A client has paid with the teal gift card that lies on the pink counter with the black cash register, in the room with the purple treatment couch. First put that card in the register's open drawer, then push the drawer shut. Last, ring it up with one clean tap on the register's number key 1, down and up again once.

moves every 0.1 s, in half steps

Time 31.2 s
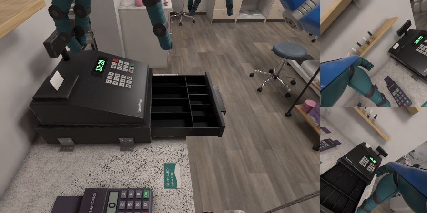C545 R541546402500600500400500507096t515488623i521606624m504606625e625551416 L489524307500600500600500493096t515512623i521394624m504394625e538505230

R503496496t500501500i500499500m500499500 L503498496
R492508489501500502500t500505501i500495501m500495500
R472524479501500506500t500504501i500493501
R454538466500498509500t500507501i500494501m500495500
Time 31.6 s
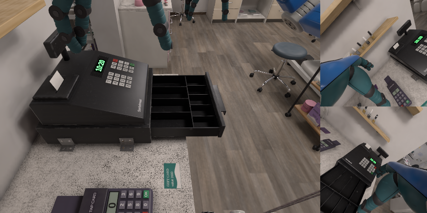C545 R537550399498600500400498507093t515492624i521599625m504602625e625552416 L489524307500600500600500493096t515512623i521394624m504394625e538505230

R440550458500498512500m500495500
R434558454501498513500t500506501i500497500m500498500
R432560451501498513500t500515501i500490501m500495500
R434560450501498513500t500506501i500497501m500498500
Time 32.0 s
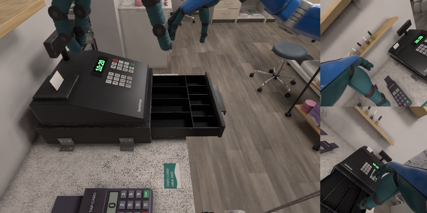C545 R522563389490599500401490505075t515504625i521592626m504597625e621556415 L489524307500600500600500493096t515512623i521394624m504394625e538505230

R433562448500498516500t500496499i500503499m500499500
R440562444500500516500
R447564436500500516500i500503499 L504496498
R457564430501498518500
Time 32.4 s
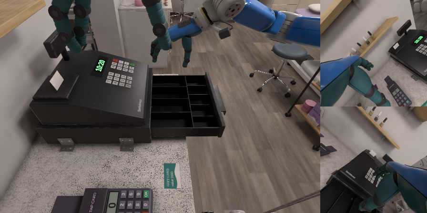C545 R510575379480598500402480505084t515498624i521597625m504597625e613563412 L489524307500600500600500493096t515512623i521394624m504394625e538505230

R467566423501498518500
R482566417500498516500
R497560415501498515500
R510560410501498515500
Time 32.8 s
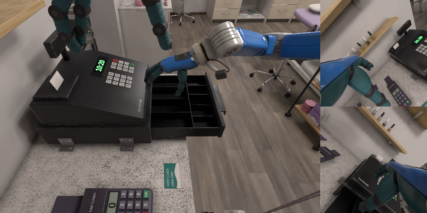C545 R505592359468595501405468503085t515497624i521597625m504597625e609578406 L489524307500600500600500493096t515512623i521394624m504394625e538505230

R521556409501498515500
R529552411501498513500
R535548410501498513500
R540548410501498513500
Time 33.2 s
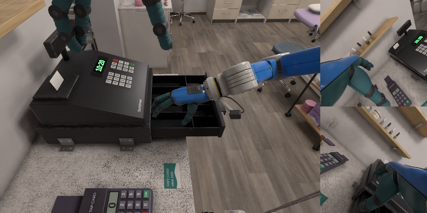C545 R510604340458591501409458502085t515497624i521597625m504597625e611593395 L489524307500600500600500493096t515512623i521394624m504394625e538505230

R543546412500498512500
R543546412500498512500
R541546413502498512500
R536550423501500511500
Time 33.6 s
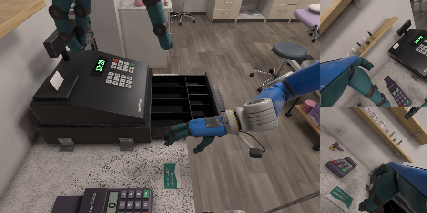C545 R518613323451587500413451501085t515497624i521597625m504597625e619607382 L489524307500600500600500493096t515512623i521394624m504394625e538505230

R531554435500500509500e538532452
R523554455501498506500
R513556477
R504548491
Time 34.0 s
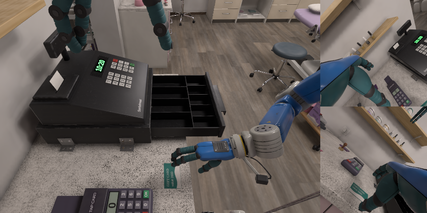C545 R523627313447585501415447500085t515497624i521597625m504597625e626612373 L489523307500600500600500493096t515512623i521394624m504394625e538505230

R503536496
R502520499
hold
hold
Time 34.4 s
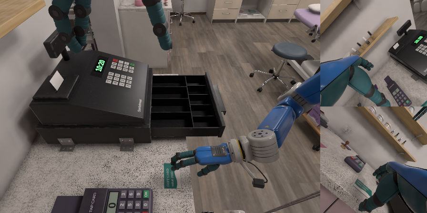C545 R523631313447585500415447500085t515497624i521597625m504597625e629612372 L489524307500600500600500493096t515512623i521394624m504394625e538505230

hold
R502498499
R502502499499500503500
R500522500500500512500
R498542501499500519500e531508481
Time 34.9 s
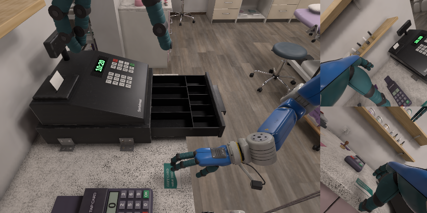C545 R522634314443582500418443500085t515497624i521597625m504597625e631613371 L489524307500600500600500493096t515512623i521394624m504394625e538505230

R498554501499500523500e536510474
R498556501501500522500
R500550500501500515500
R502540499499500507500
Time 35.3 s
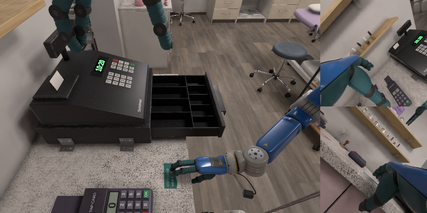C545 R521646314432573500427432500085t515497624i521597625m504597625e638615365 L489523307500600500600500493096t515512623i521394624m504394625e538505231

R501530497
R504520498
R509508500
R520504498
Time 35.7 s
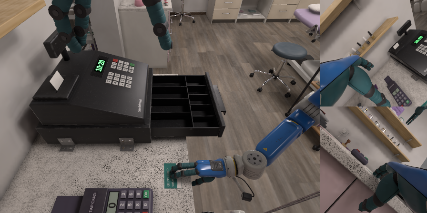C545 R522649314431573500427431501087t515497624i521599625m504599625e639615363 L489523307500600500600500493096t515512623i521394624m504394625e538505231

R536502499
R549500498i500497501m500497500
R547500499m500496500
R539500501i500496501
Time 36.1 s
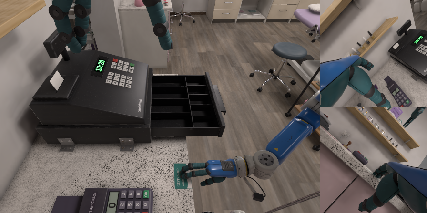C545 R530649314431573500427431501087t515497624i521599625m504599625e646614363 L489524307500600500600500493096t515512623i521394624m504394625e538505231

R530502500i500496501m500495501
R520502498i500495501
R511502499
Rm500495500
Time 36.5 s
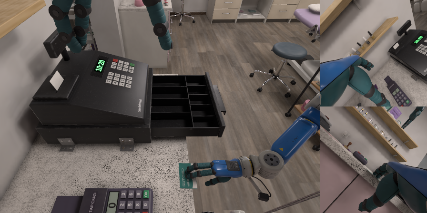C545 R534649314431573500427431501087t515497624i521598625m504598625e650613364 L489523307500600500600500493096t515512623i521394624m504394625e538505231

hold
Ri500495500m500495500
R503500501t500508500i500498500m500498500
R500488500t500513500i500499500m500499500
R497478499500500500500t500512500i500500501m500501500
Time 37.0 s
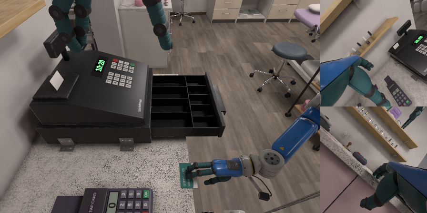C545 R534648314432573500427432501078t515503624i521597625m504597625e650612364 L489524307500600500600500493096t515512623i521394624m504394625e538505231

R493478499501500506500t500512500i500501500m500501500
R493484499501500511500t500511500
R496490500500500512500t500511500
R496492500501500513500t500509500
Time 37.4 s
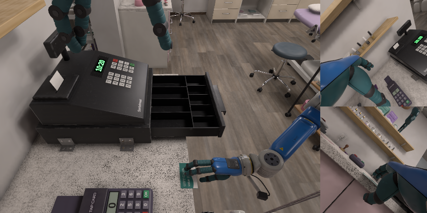C545 R532645314426567500433426501064t515519624i521598625m504598625e649613364 L489524307500600500600500493096t515512623i521394624m504394625e538505231

R495492498501500513500t500508500
R495492498501500513500t500508500
R495492498501500513500t500508500
R496492500501500513500t500500499i500494501m500497500
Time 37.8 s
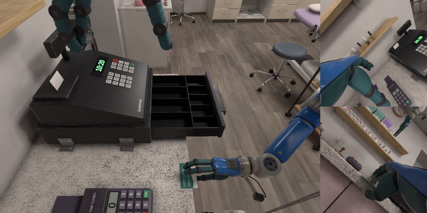C545 R530643314420560500440420500055t516528624i521598625m504598625e647613365 L489524307500600500600500493096t515512623i521394624m504394625e538505231

R496492500501500513500t501513496i500484501m500490500
R496492500501500513500t500501500i500488500m500488500
R495490498501500513500t499497501i500491499m500488500
R497492499500500512500t499495502i500490499m500488500
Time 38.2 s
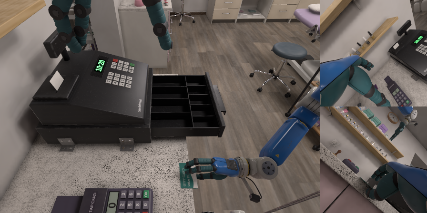C545 R529642315414551500449414500039t515529624i521583625m504584625e643613367 L489524307500600500600500493096t515512623i521394624m504394625e538505231

R499494498t500499501i500488500m500488500
Rt500501500i500488500m500488500
Rt500502500i500488500m500488500
Rt500500499i500495500
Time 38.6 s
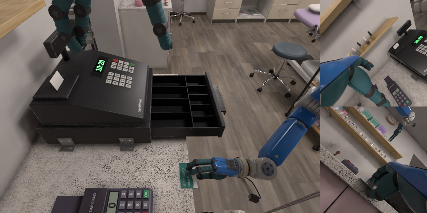C545 R528642315413550500450413500023t515530624i521567625m504569625e642613367 L489524307500600500600500493096t515512623i521394624m504394625e538505231

Rt501517495i500491498m500497499
Rt500501500i500497500m500496500
R504496498t501508498i500492498m500496499
Rt502518492i499485495m500490497
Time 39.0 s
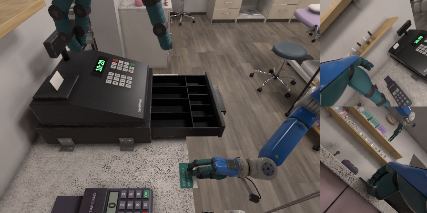C545 R529641315413550500450413500009t516538622i521560624m504564624e642613367 L489524307500600500600500493096t515512623i521394624m504394625e538505231

R503496496t500501500i500499500m500499500
Rt499488504i500507503
Rt499484505i501508503
Rt499490502i500504501m500501501
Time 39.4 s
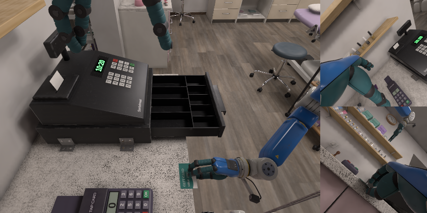C545 R529641314413550500450413500018t515531625i521564626m504563625e642613367 L489524307500600500600500493096t515512623i521394624m504394625e538505231

Rt500505500i500495500m500496501
hold
Ri500494500m500495500
Rt500505500i500494500m500494500
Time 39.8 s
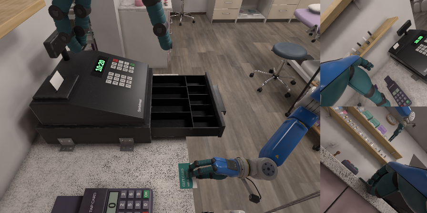C545 R529641314413550500450413500006t515537624i521558626m504559626e642613367 L489524307500600500600500493096t515512623i521394624m504394625e538505231

Rt500504500i500494500m500494500
Rt500504500i500493500m500494500
Rt500501499i500497499m500499499
Rt501508497i499495497m500498498
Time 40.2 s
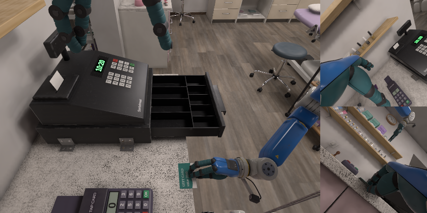C545 R529641314413550500450413500001t515538625i521553626m504554626e642613367 L489524307500600500600500493096t515512623i521394624m504394625e538505231

Rt501515494i499491496m500496497
Rt502519493i499488495m500495498
R504490498t502517493
R504478498m501494498
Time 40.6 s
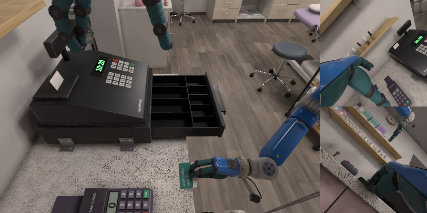C545 R529640314413550500450413500000t515542623i521553625m504554625e643613367 L489524307500600500600500493096t515512623i521394624m504394625e538505231

R500464500499498498500
R494452501500496496500t501515494i499488495m500495497
R488446502501492490500
R481450503501488486500
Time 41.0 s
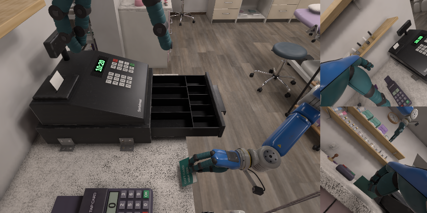C545 R527631315417555496445416498000t515543623i522553625m504554625e645612368 L489524307500600500600500493096t515512623i521394624m504394625e538505231

R478454505501488486500
R480460504502488487500
R482466501501490490500
R487476501501492493500
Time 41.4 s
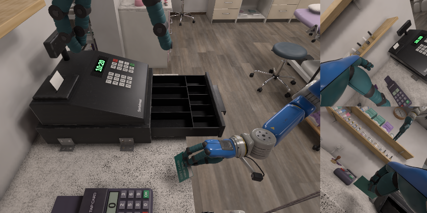C545 R522623316422562490438422492000t515543623i522553625m504554625e642611373 L489524307500600500600500493096t515512623i521394624m504394625e538505231

R493484499502494495500
R500492500501498497500
hold
Rt502513495m501494497
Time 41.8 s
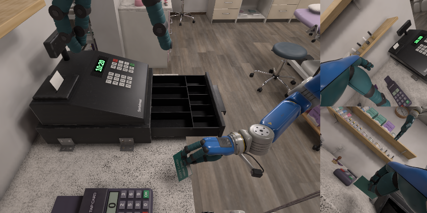C545 R522622316424564489437423491000t515543623i522553625m504554625e639609376 L489524307500600500600500493096t515512623i521394624m504394625e538505231

R503496496
R500492504502494499500
R497482520503480496500
R496474534506470494500
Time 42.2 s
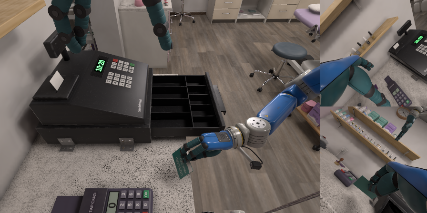C545 R521620318426565483437424484000t516543623i522553625m504554625e637606382 L489523307500600500600500493096t515512623i521394624m504394625e538505230

R497470540506466494500
R498468542506462494500
R497468540508462493500
R494470540508462493500
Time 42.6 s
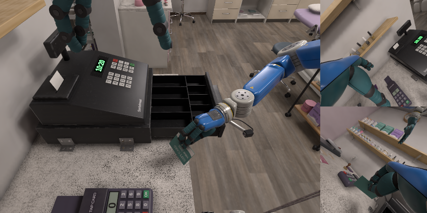C545 R520614328436570467441429462000t516543623i522553625m504554625e630586402 L489524307500600500600500493096t515512623i521394624m504394625e538505230

R494472540505462493500
R494474540505462493500
R496478539508462493500
R496482539508464493500
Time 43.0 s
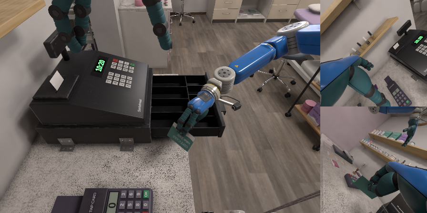C545 R520610336451575455451434443000t516543623i522553625m504554625e624572410 L489524307500600500600500493096t515512623i521394624m504394625e538505230

R494484540508464493500
R493486538506462494500
R494490540506462494500
R496492539507462492500e452494496
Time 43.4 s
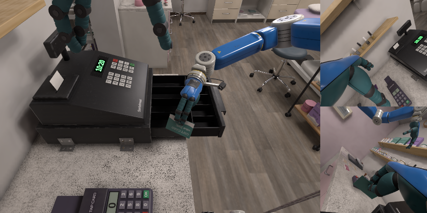C545 R519608345469579447466438429000t516543623i522553625m504554625e616566412 L489524307500600500600500493096t515512623i521394624m504394625e538505230

R495494537508462493500
R494498535508462493500
R494500535508462493500
R495502532508464493500i498487494
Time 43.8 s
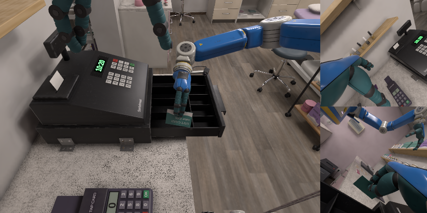C545 R518608354488583445486444419000t516543623i522553625m504554625e604566410 L489524307500600500600500493096t515512623i521394624m504394625e538505230

R497508527508464493500
R499524519506472494500
R501550513
R502562508
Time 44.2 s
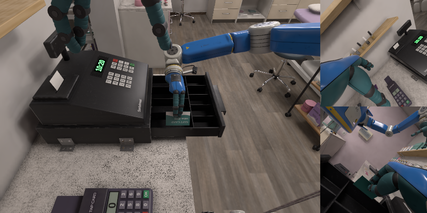C545 R517615358499584446497446416000t515542623i521552625m504554625e594569405 L489524307500600500600500493096t515512623i521394624m504394625e538505230

R504558503502500499500
R504544498
R503530496
R503518496
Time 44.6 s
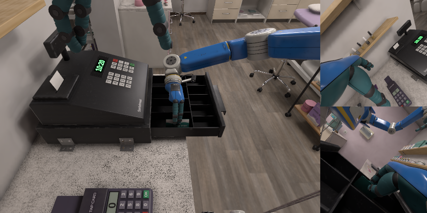C545 R517626358500584447497447416000t515542623i521552625m504554625e592573402 L489524307500600500600500493096t515512623i521394624m504394625e538505230

hold
hold
hold
hold
R503496496t501506498i500494498m500497499
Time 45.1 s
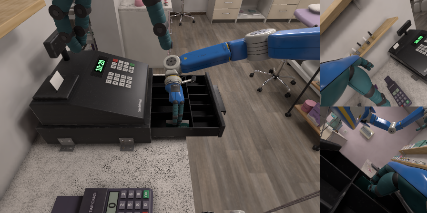C545 R517626358500585447497447415000t515542623i521552625m504554625e592574402 L489523307500600500600500493096t515512623i521394624m504394625e538505230

R502494495t501500500i500499500m500499500
R502492495t500498500i500502500m500502500
R501488497t500496500i500504500m500504500
R503474505t500489500i500513500m500511500
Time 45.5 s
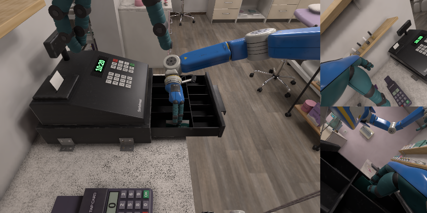C545 R517625358500585447497447415001t515540623i521555625m504556625e592573402 L489524307500600500600500493096t515512623i521394624m504394625e538505230

R503456514t500484501i500516500m500514500
R502442529t500488501i500511500
R502434540m500505500
R503436544t500498500
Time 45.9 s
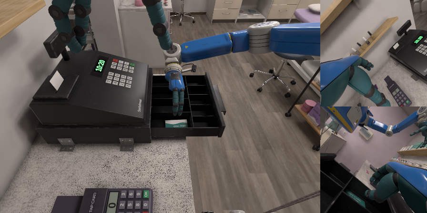C545 R517616363499585447497447415028t515526624i521569626m504569625e593568405 L489524307500600500600500493096t515512623i521394624m504394625e538505230

R502442542t500499500
R502456533
R502466524
R502480512t500499500
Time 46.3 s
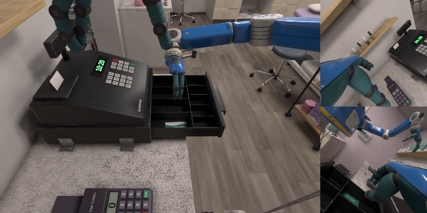C545 R517605372500585447497447415029t515525624i521569626m504569625e593562407 L489524307500600500600500493096t515512623i521394624m504394625e538505230

hold
R503496496
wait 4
R503496496
hold
hold
hold
Rt504502500i500505500m500501500
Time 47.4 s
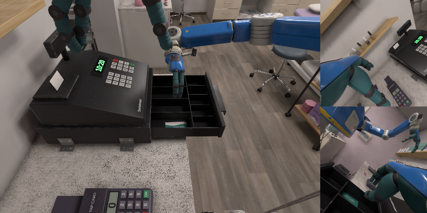C545 R517604373500585447497447415030t515524624i521569626m504569625e593562407 L489524307500600500600500493096t515512623i521394624m504394625e538505230

Rt528515497i501519501m500513503
Rt547535485i503546493m499542502
Rt546552468i505563475m500560493
Rt520560457m500566475
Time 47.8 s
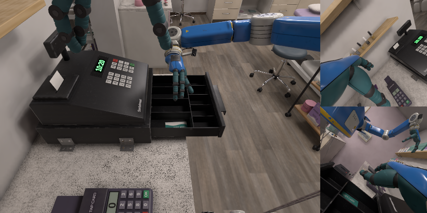C545 R517604373500585447497447415043t569565604i525626613m504621625e593562407 L489524307500600500600500493096t515512623i521394624m504394625e538505230

Rt493550461i502525482
Rt484528479i501509491
Rt491508496i499500500m500503496
Rt497494506i493479517m500478515
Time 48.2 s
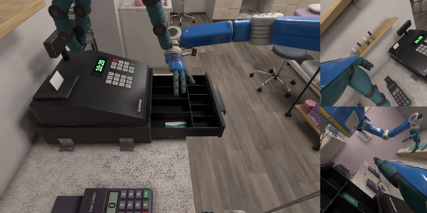C545 R517604373500585447497447415027t558602576i526639602m504650606e593562407 L489524307500600500600500493096t515512623i521394624m504394625e538505230

Rt495479512i490445528m500428518
Rt485466511i493420521m501401484
Rt473457502i498431506m502422454
Rt471461493i501460497m502465454
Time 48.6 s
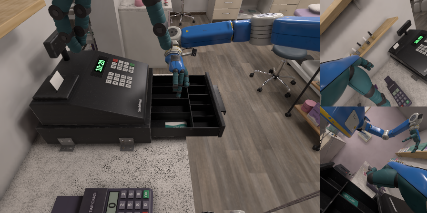C545 R517604373500585447497447415000t537563587i517556627m505546587e593562407 L489524307500600500600500493096t515512623i521394624m504394625e538505230

Rt480475494m501493478
Rt489488496i500496499m501499493
Rt496498498i500498499
R517496502500502500500t498498499i500498499m500500499
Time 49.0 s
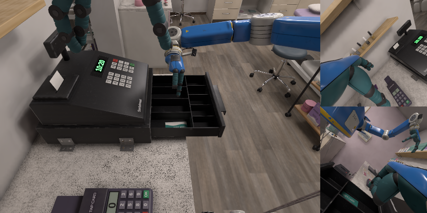C545 R517604373500585447497447415000t522545581i517549625m507544574e593562407 L489524307500600500600500493096t515512623i521394624m504394625e538505230

R539498513500508500500
R563498523501516502500
R581498531503520501500
R593498536502520499500i500502501
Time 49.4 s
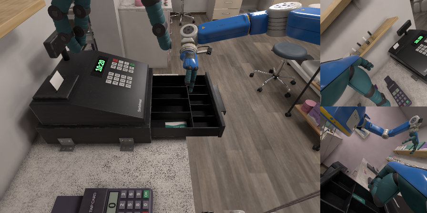C545 R531605379493585448487448416000t521544581i518546624m506543574e609556413 L489524307500600500600500493096t515512623i521394624m504394625e538505230

R595498537500522500500
R593500536501522502500
R593500533503520501500
R592500531500520500500e542388493
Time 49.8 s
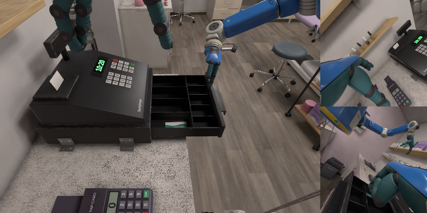C545 R551605387484586451474449418000t521544581i518548625m506543574e629538416 L489523307500600500600500493096t515512623i521394624m504394625e538505230

R595500532499520498500e498364480
R593506533501522497500e461370471
R589514533502526499500e455412472
R574528530503522501500
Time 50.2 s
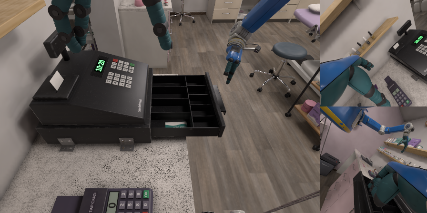C545 R570608395476587456458450424000t521544581i518548625m506543574e623512411 L489524307500600500600500493096t515512623i521394624m504394625e538505230

R544550522
R522566511500502500500
R506564506 L505496502
R496554502
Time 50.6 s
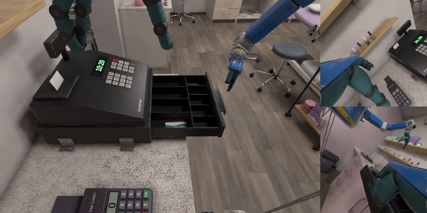C545 R573622398475586456457450425000t521544581i518548625m506543574e632524414 L489523307500600500600500493096t515512623i521394624m504394625e538505230

R494542497
R490526494
R482510496
R475500496
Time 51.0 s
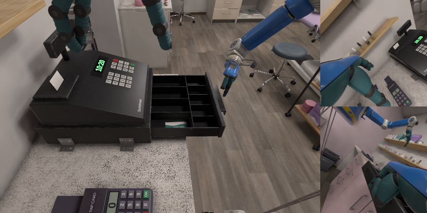C545 R570628398475587456457450425000t521544581i518548625m506543574e635535416 L489524307500600500600500493096t515512623i521394624m504394625e538505230

R471494498
R463494500
R452496499
R434496500
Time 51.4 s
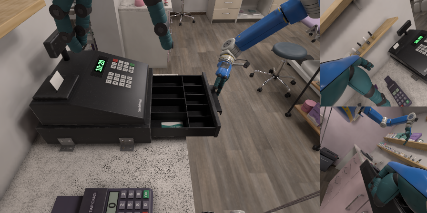C545 R563627398476587456457450425000t521544581i518546624m506543574e634540416 L490523307500600500600500493096t515512623i521394624m504394625e538505230

R415496499i499502501
R404496500
R400498500
R402498499501502502500
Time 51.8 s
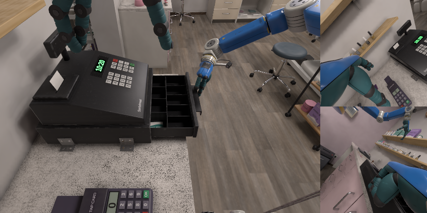C545 R540627398476586456457450425000t521544581i518547624m506543574e625552416 L489523307500600500600500493096t515512623i521394624m504394625e538505230

R405496497
R408496498
R406496499
R412496498
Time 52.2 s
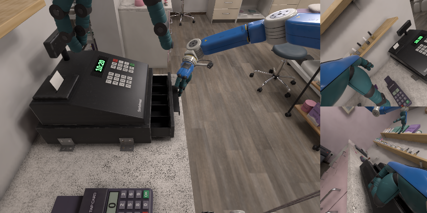C545 R522627398475586456457450425000t521544581i517547624m506543574e609562412 L489523307500600500600500493096t515512623i521394624m504394625e538505230

R424496498
R439496497
R455496497
R467496498
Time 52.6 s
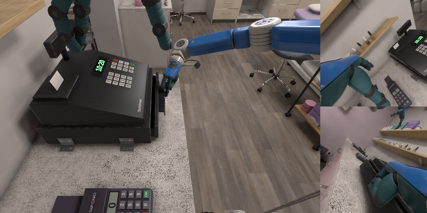C545 R507627398475586456457450425000t521544581i517547624m506543574e595567406 L489524307500600500600500493096t515512623i521394624m504394625e538505230

R477496496i499502501
R485496497
R492496498
R496496500
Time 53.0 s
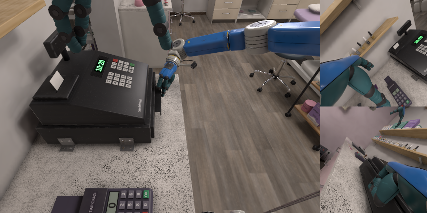C545 R504627398475587456457450425000t521544581i518546624m506543574e590568403 L489523307500600500600500493096t515512623i521394624m504394625e538505230

R497496499
hold
Ri499504501
hold
R507492501
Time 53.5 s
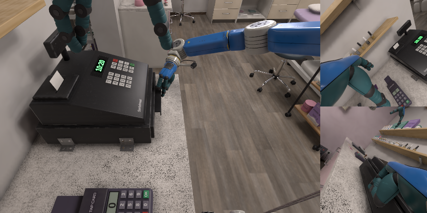C545 R504627398475587457457450425000t521544581i518545624m506543574e589568403 L489523307500600500600500493096t515512623i521394624m504394625e538505230

R527484499
R539466497
R532436492i500502501
R515412485
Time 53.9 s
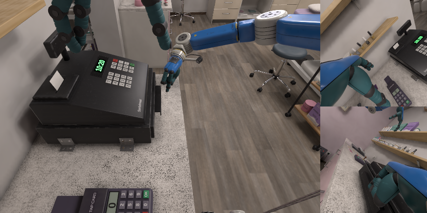C545 R509618397475587457457450425000t521544581i517547624m506543574e599562409 L489524307500600500600500493096t515512623i521394624m504394625e538505230

R495400478
R470404475500502500500
R446414472498510501500
R430432472498518501500
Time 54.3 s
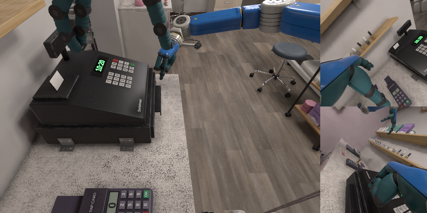C545 R503601393473587458454450427000t521544581i517548625m506543574e600552412 L489523307500600500600500493096t515512623i521394624m504394625e538505230

R419448474496524502500
R414458472496528502500
R414466472499526503500
R417470473499524503500
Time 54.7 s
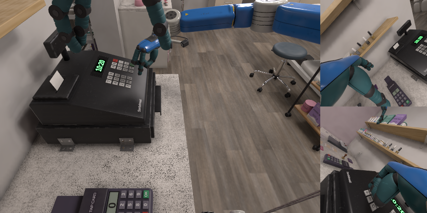C545 R484592388465586462442448437000t521544581i517548625m506543574e592551409 L489524307500600500600500493096t515512623i521394624m504394625e538505230

R427480476499524503500
R442496482499520503500
R462516489
R477528495
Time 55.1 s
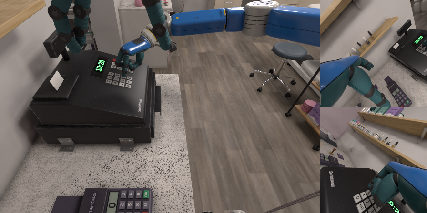C545 R470591384460585466435447445000t521544581i517548625m506543574e584552405 L489524307500600500600500493096t515512623i521394624m504394625e538505230

R489526497
R496516497
R501506497
hold
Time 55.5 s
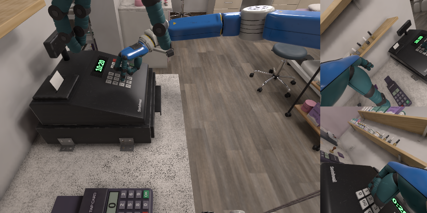C545 R468596384460585466435447445000t521544581i517548625m506543574e581555403 L489524307500600500600500493096t515512623i521394624m504394625e538505230

hold
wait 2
R502498499
R499502498
R496504497
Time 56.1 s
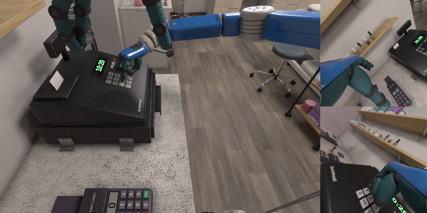C545 R468596384460585466435447445000t521544581i517548625m506543574e581556403 L489524307500600500600500493096t515512623i521394624m504394625e538505230

R496504497
R499506498
R498506496
R499506498
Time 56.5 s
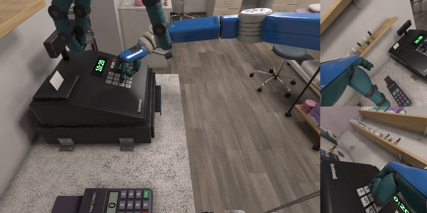C545 R467598384459585466435447445000t521544581i517548625m506543574e579557401 L489524307500600500600500493096t515512623i521394624m504394625e538505230

R499506498
R501508497
R500508496
R500510496
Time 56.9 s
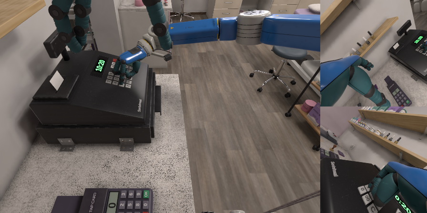C545 R466600385459585466435447446000t521544581i518548625m506543574e578558400 L489523307500600500600500493096t515512623i521394624m504394625e538505230

R503496496
hold
hold
Ri499499500
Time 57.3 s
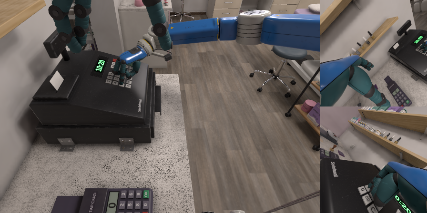C545 R466600384459585466435447445000t521544581i518548625m506543574e578558400 L489524307500600500600500493096t515512623i521394624m504394625e538505230

hold
hold
R511474499
R521450500
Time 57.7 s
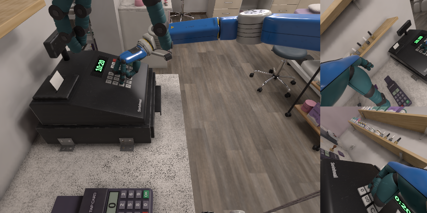C545 R467598384459585466435447445000t521544581i517546624m506543574e579557401 L489524307500600500600500493096t515512623i521394624m504394625e538505230

R537432505
R554428511
R570434519i500502501
R575446525
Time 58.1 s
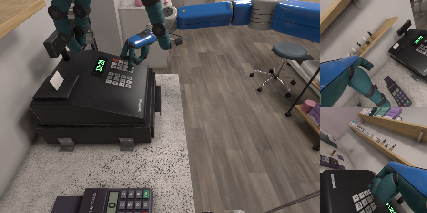C545 R477585388459585466435447445000t521544581i517547624m506543574e591547410 L489524307500600500600500493096t515512623i521394624m504394625e538505230

R571454525
R563460523
R554468519
R543474513
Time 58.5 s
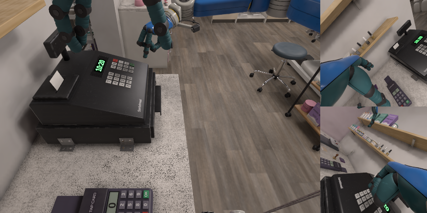C545 R491577393459585466435447446000t521544581i517548625m506543574e605539414 L489523307500600500600500493096t515512623i521394624m504394625e538505230

R526484506
hold
hold
hold
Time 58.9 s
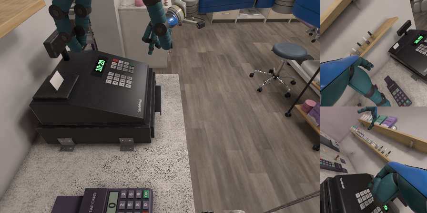C545 R494575394459585466435447446000t521544581i517548625m506543574e608537415 L489523307500600500600500493096t515512623i521394624m504394625e538505230

hold
hold
Rt499501508i499508502m500500504
Rt498492529i499527504m499502520
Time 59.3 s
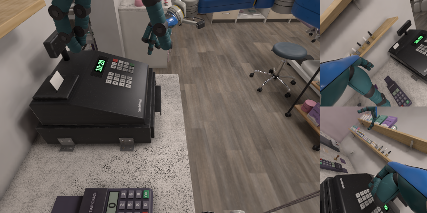C545 R494575394459585466435447446000t521544586i517553626m506543577e608537415 L489524307500600500600500493096t515512623i521394624m504394625e538505230

Rt495468542i501542503m498522542
Rt495449533i503547497m498555544
Rt497455514i505532495m499553528
Rt499472500m500539508
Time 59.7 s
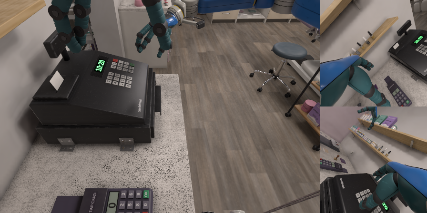C545 R494575394459585466435447445086t516496625i520599626m504594626e608537415 L489524307500600500600500493096t515512623i521394624m504394625e538505230

Rt500488498m500518500
hold
hold
hold
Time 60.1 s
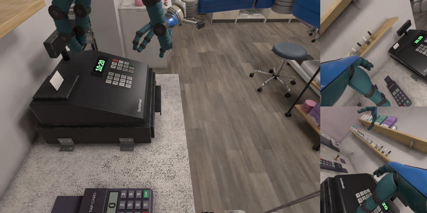C545 R494575394459585466435447446096t516488623i521601626m504606626e608537415 L489524307500600500600500493096t515512623i521394624m504394625e538505230

hold
hold
hold
hold
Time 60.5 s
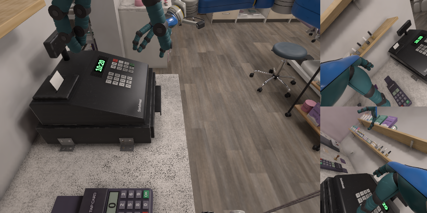C545 R494575394459585466435447446096t516488623i521601626m504606625e608537415 L489524307500600500600500493096t515512623i521394624m504394625e538505230

hold
hold
hold
hold
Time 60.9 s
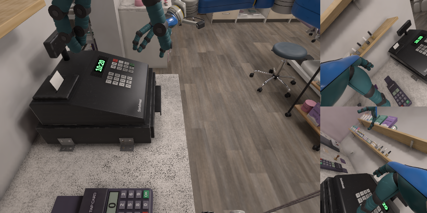C545 R494575394459585466435447446096t516488623i521601626m504606625e608537415 L489524307500600500600500493096t515512623i521394624m504394625e538505230

done
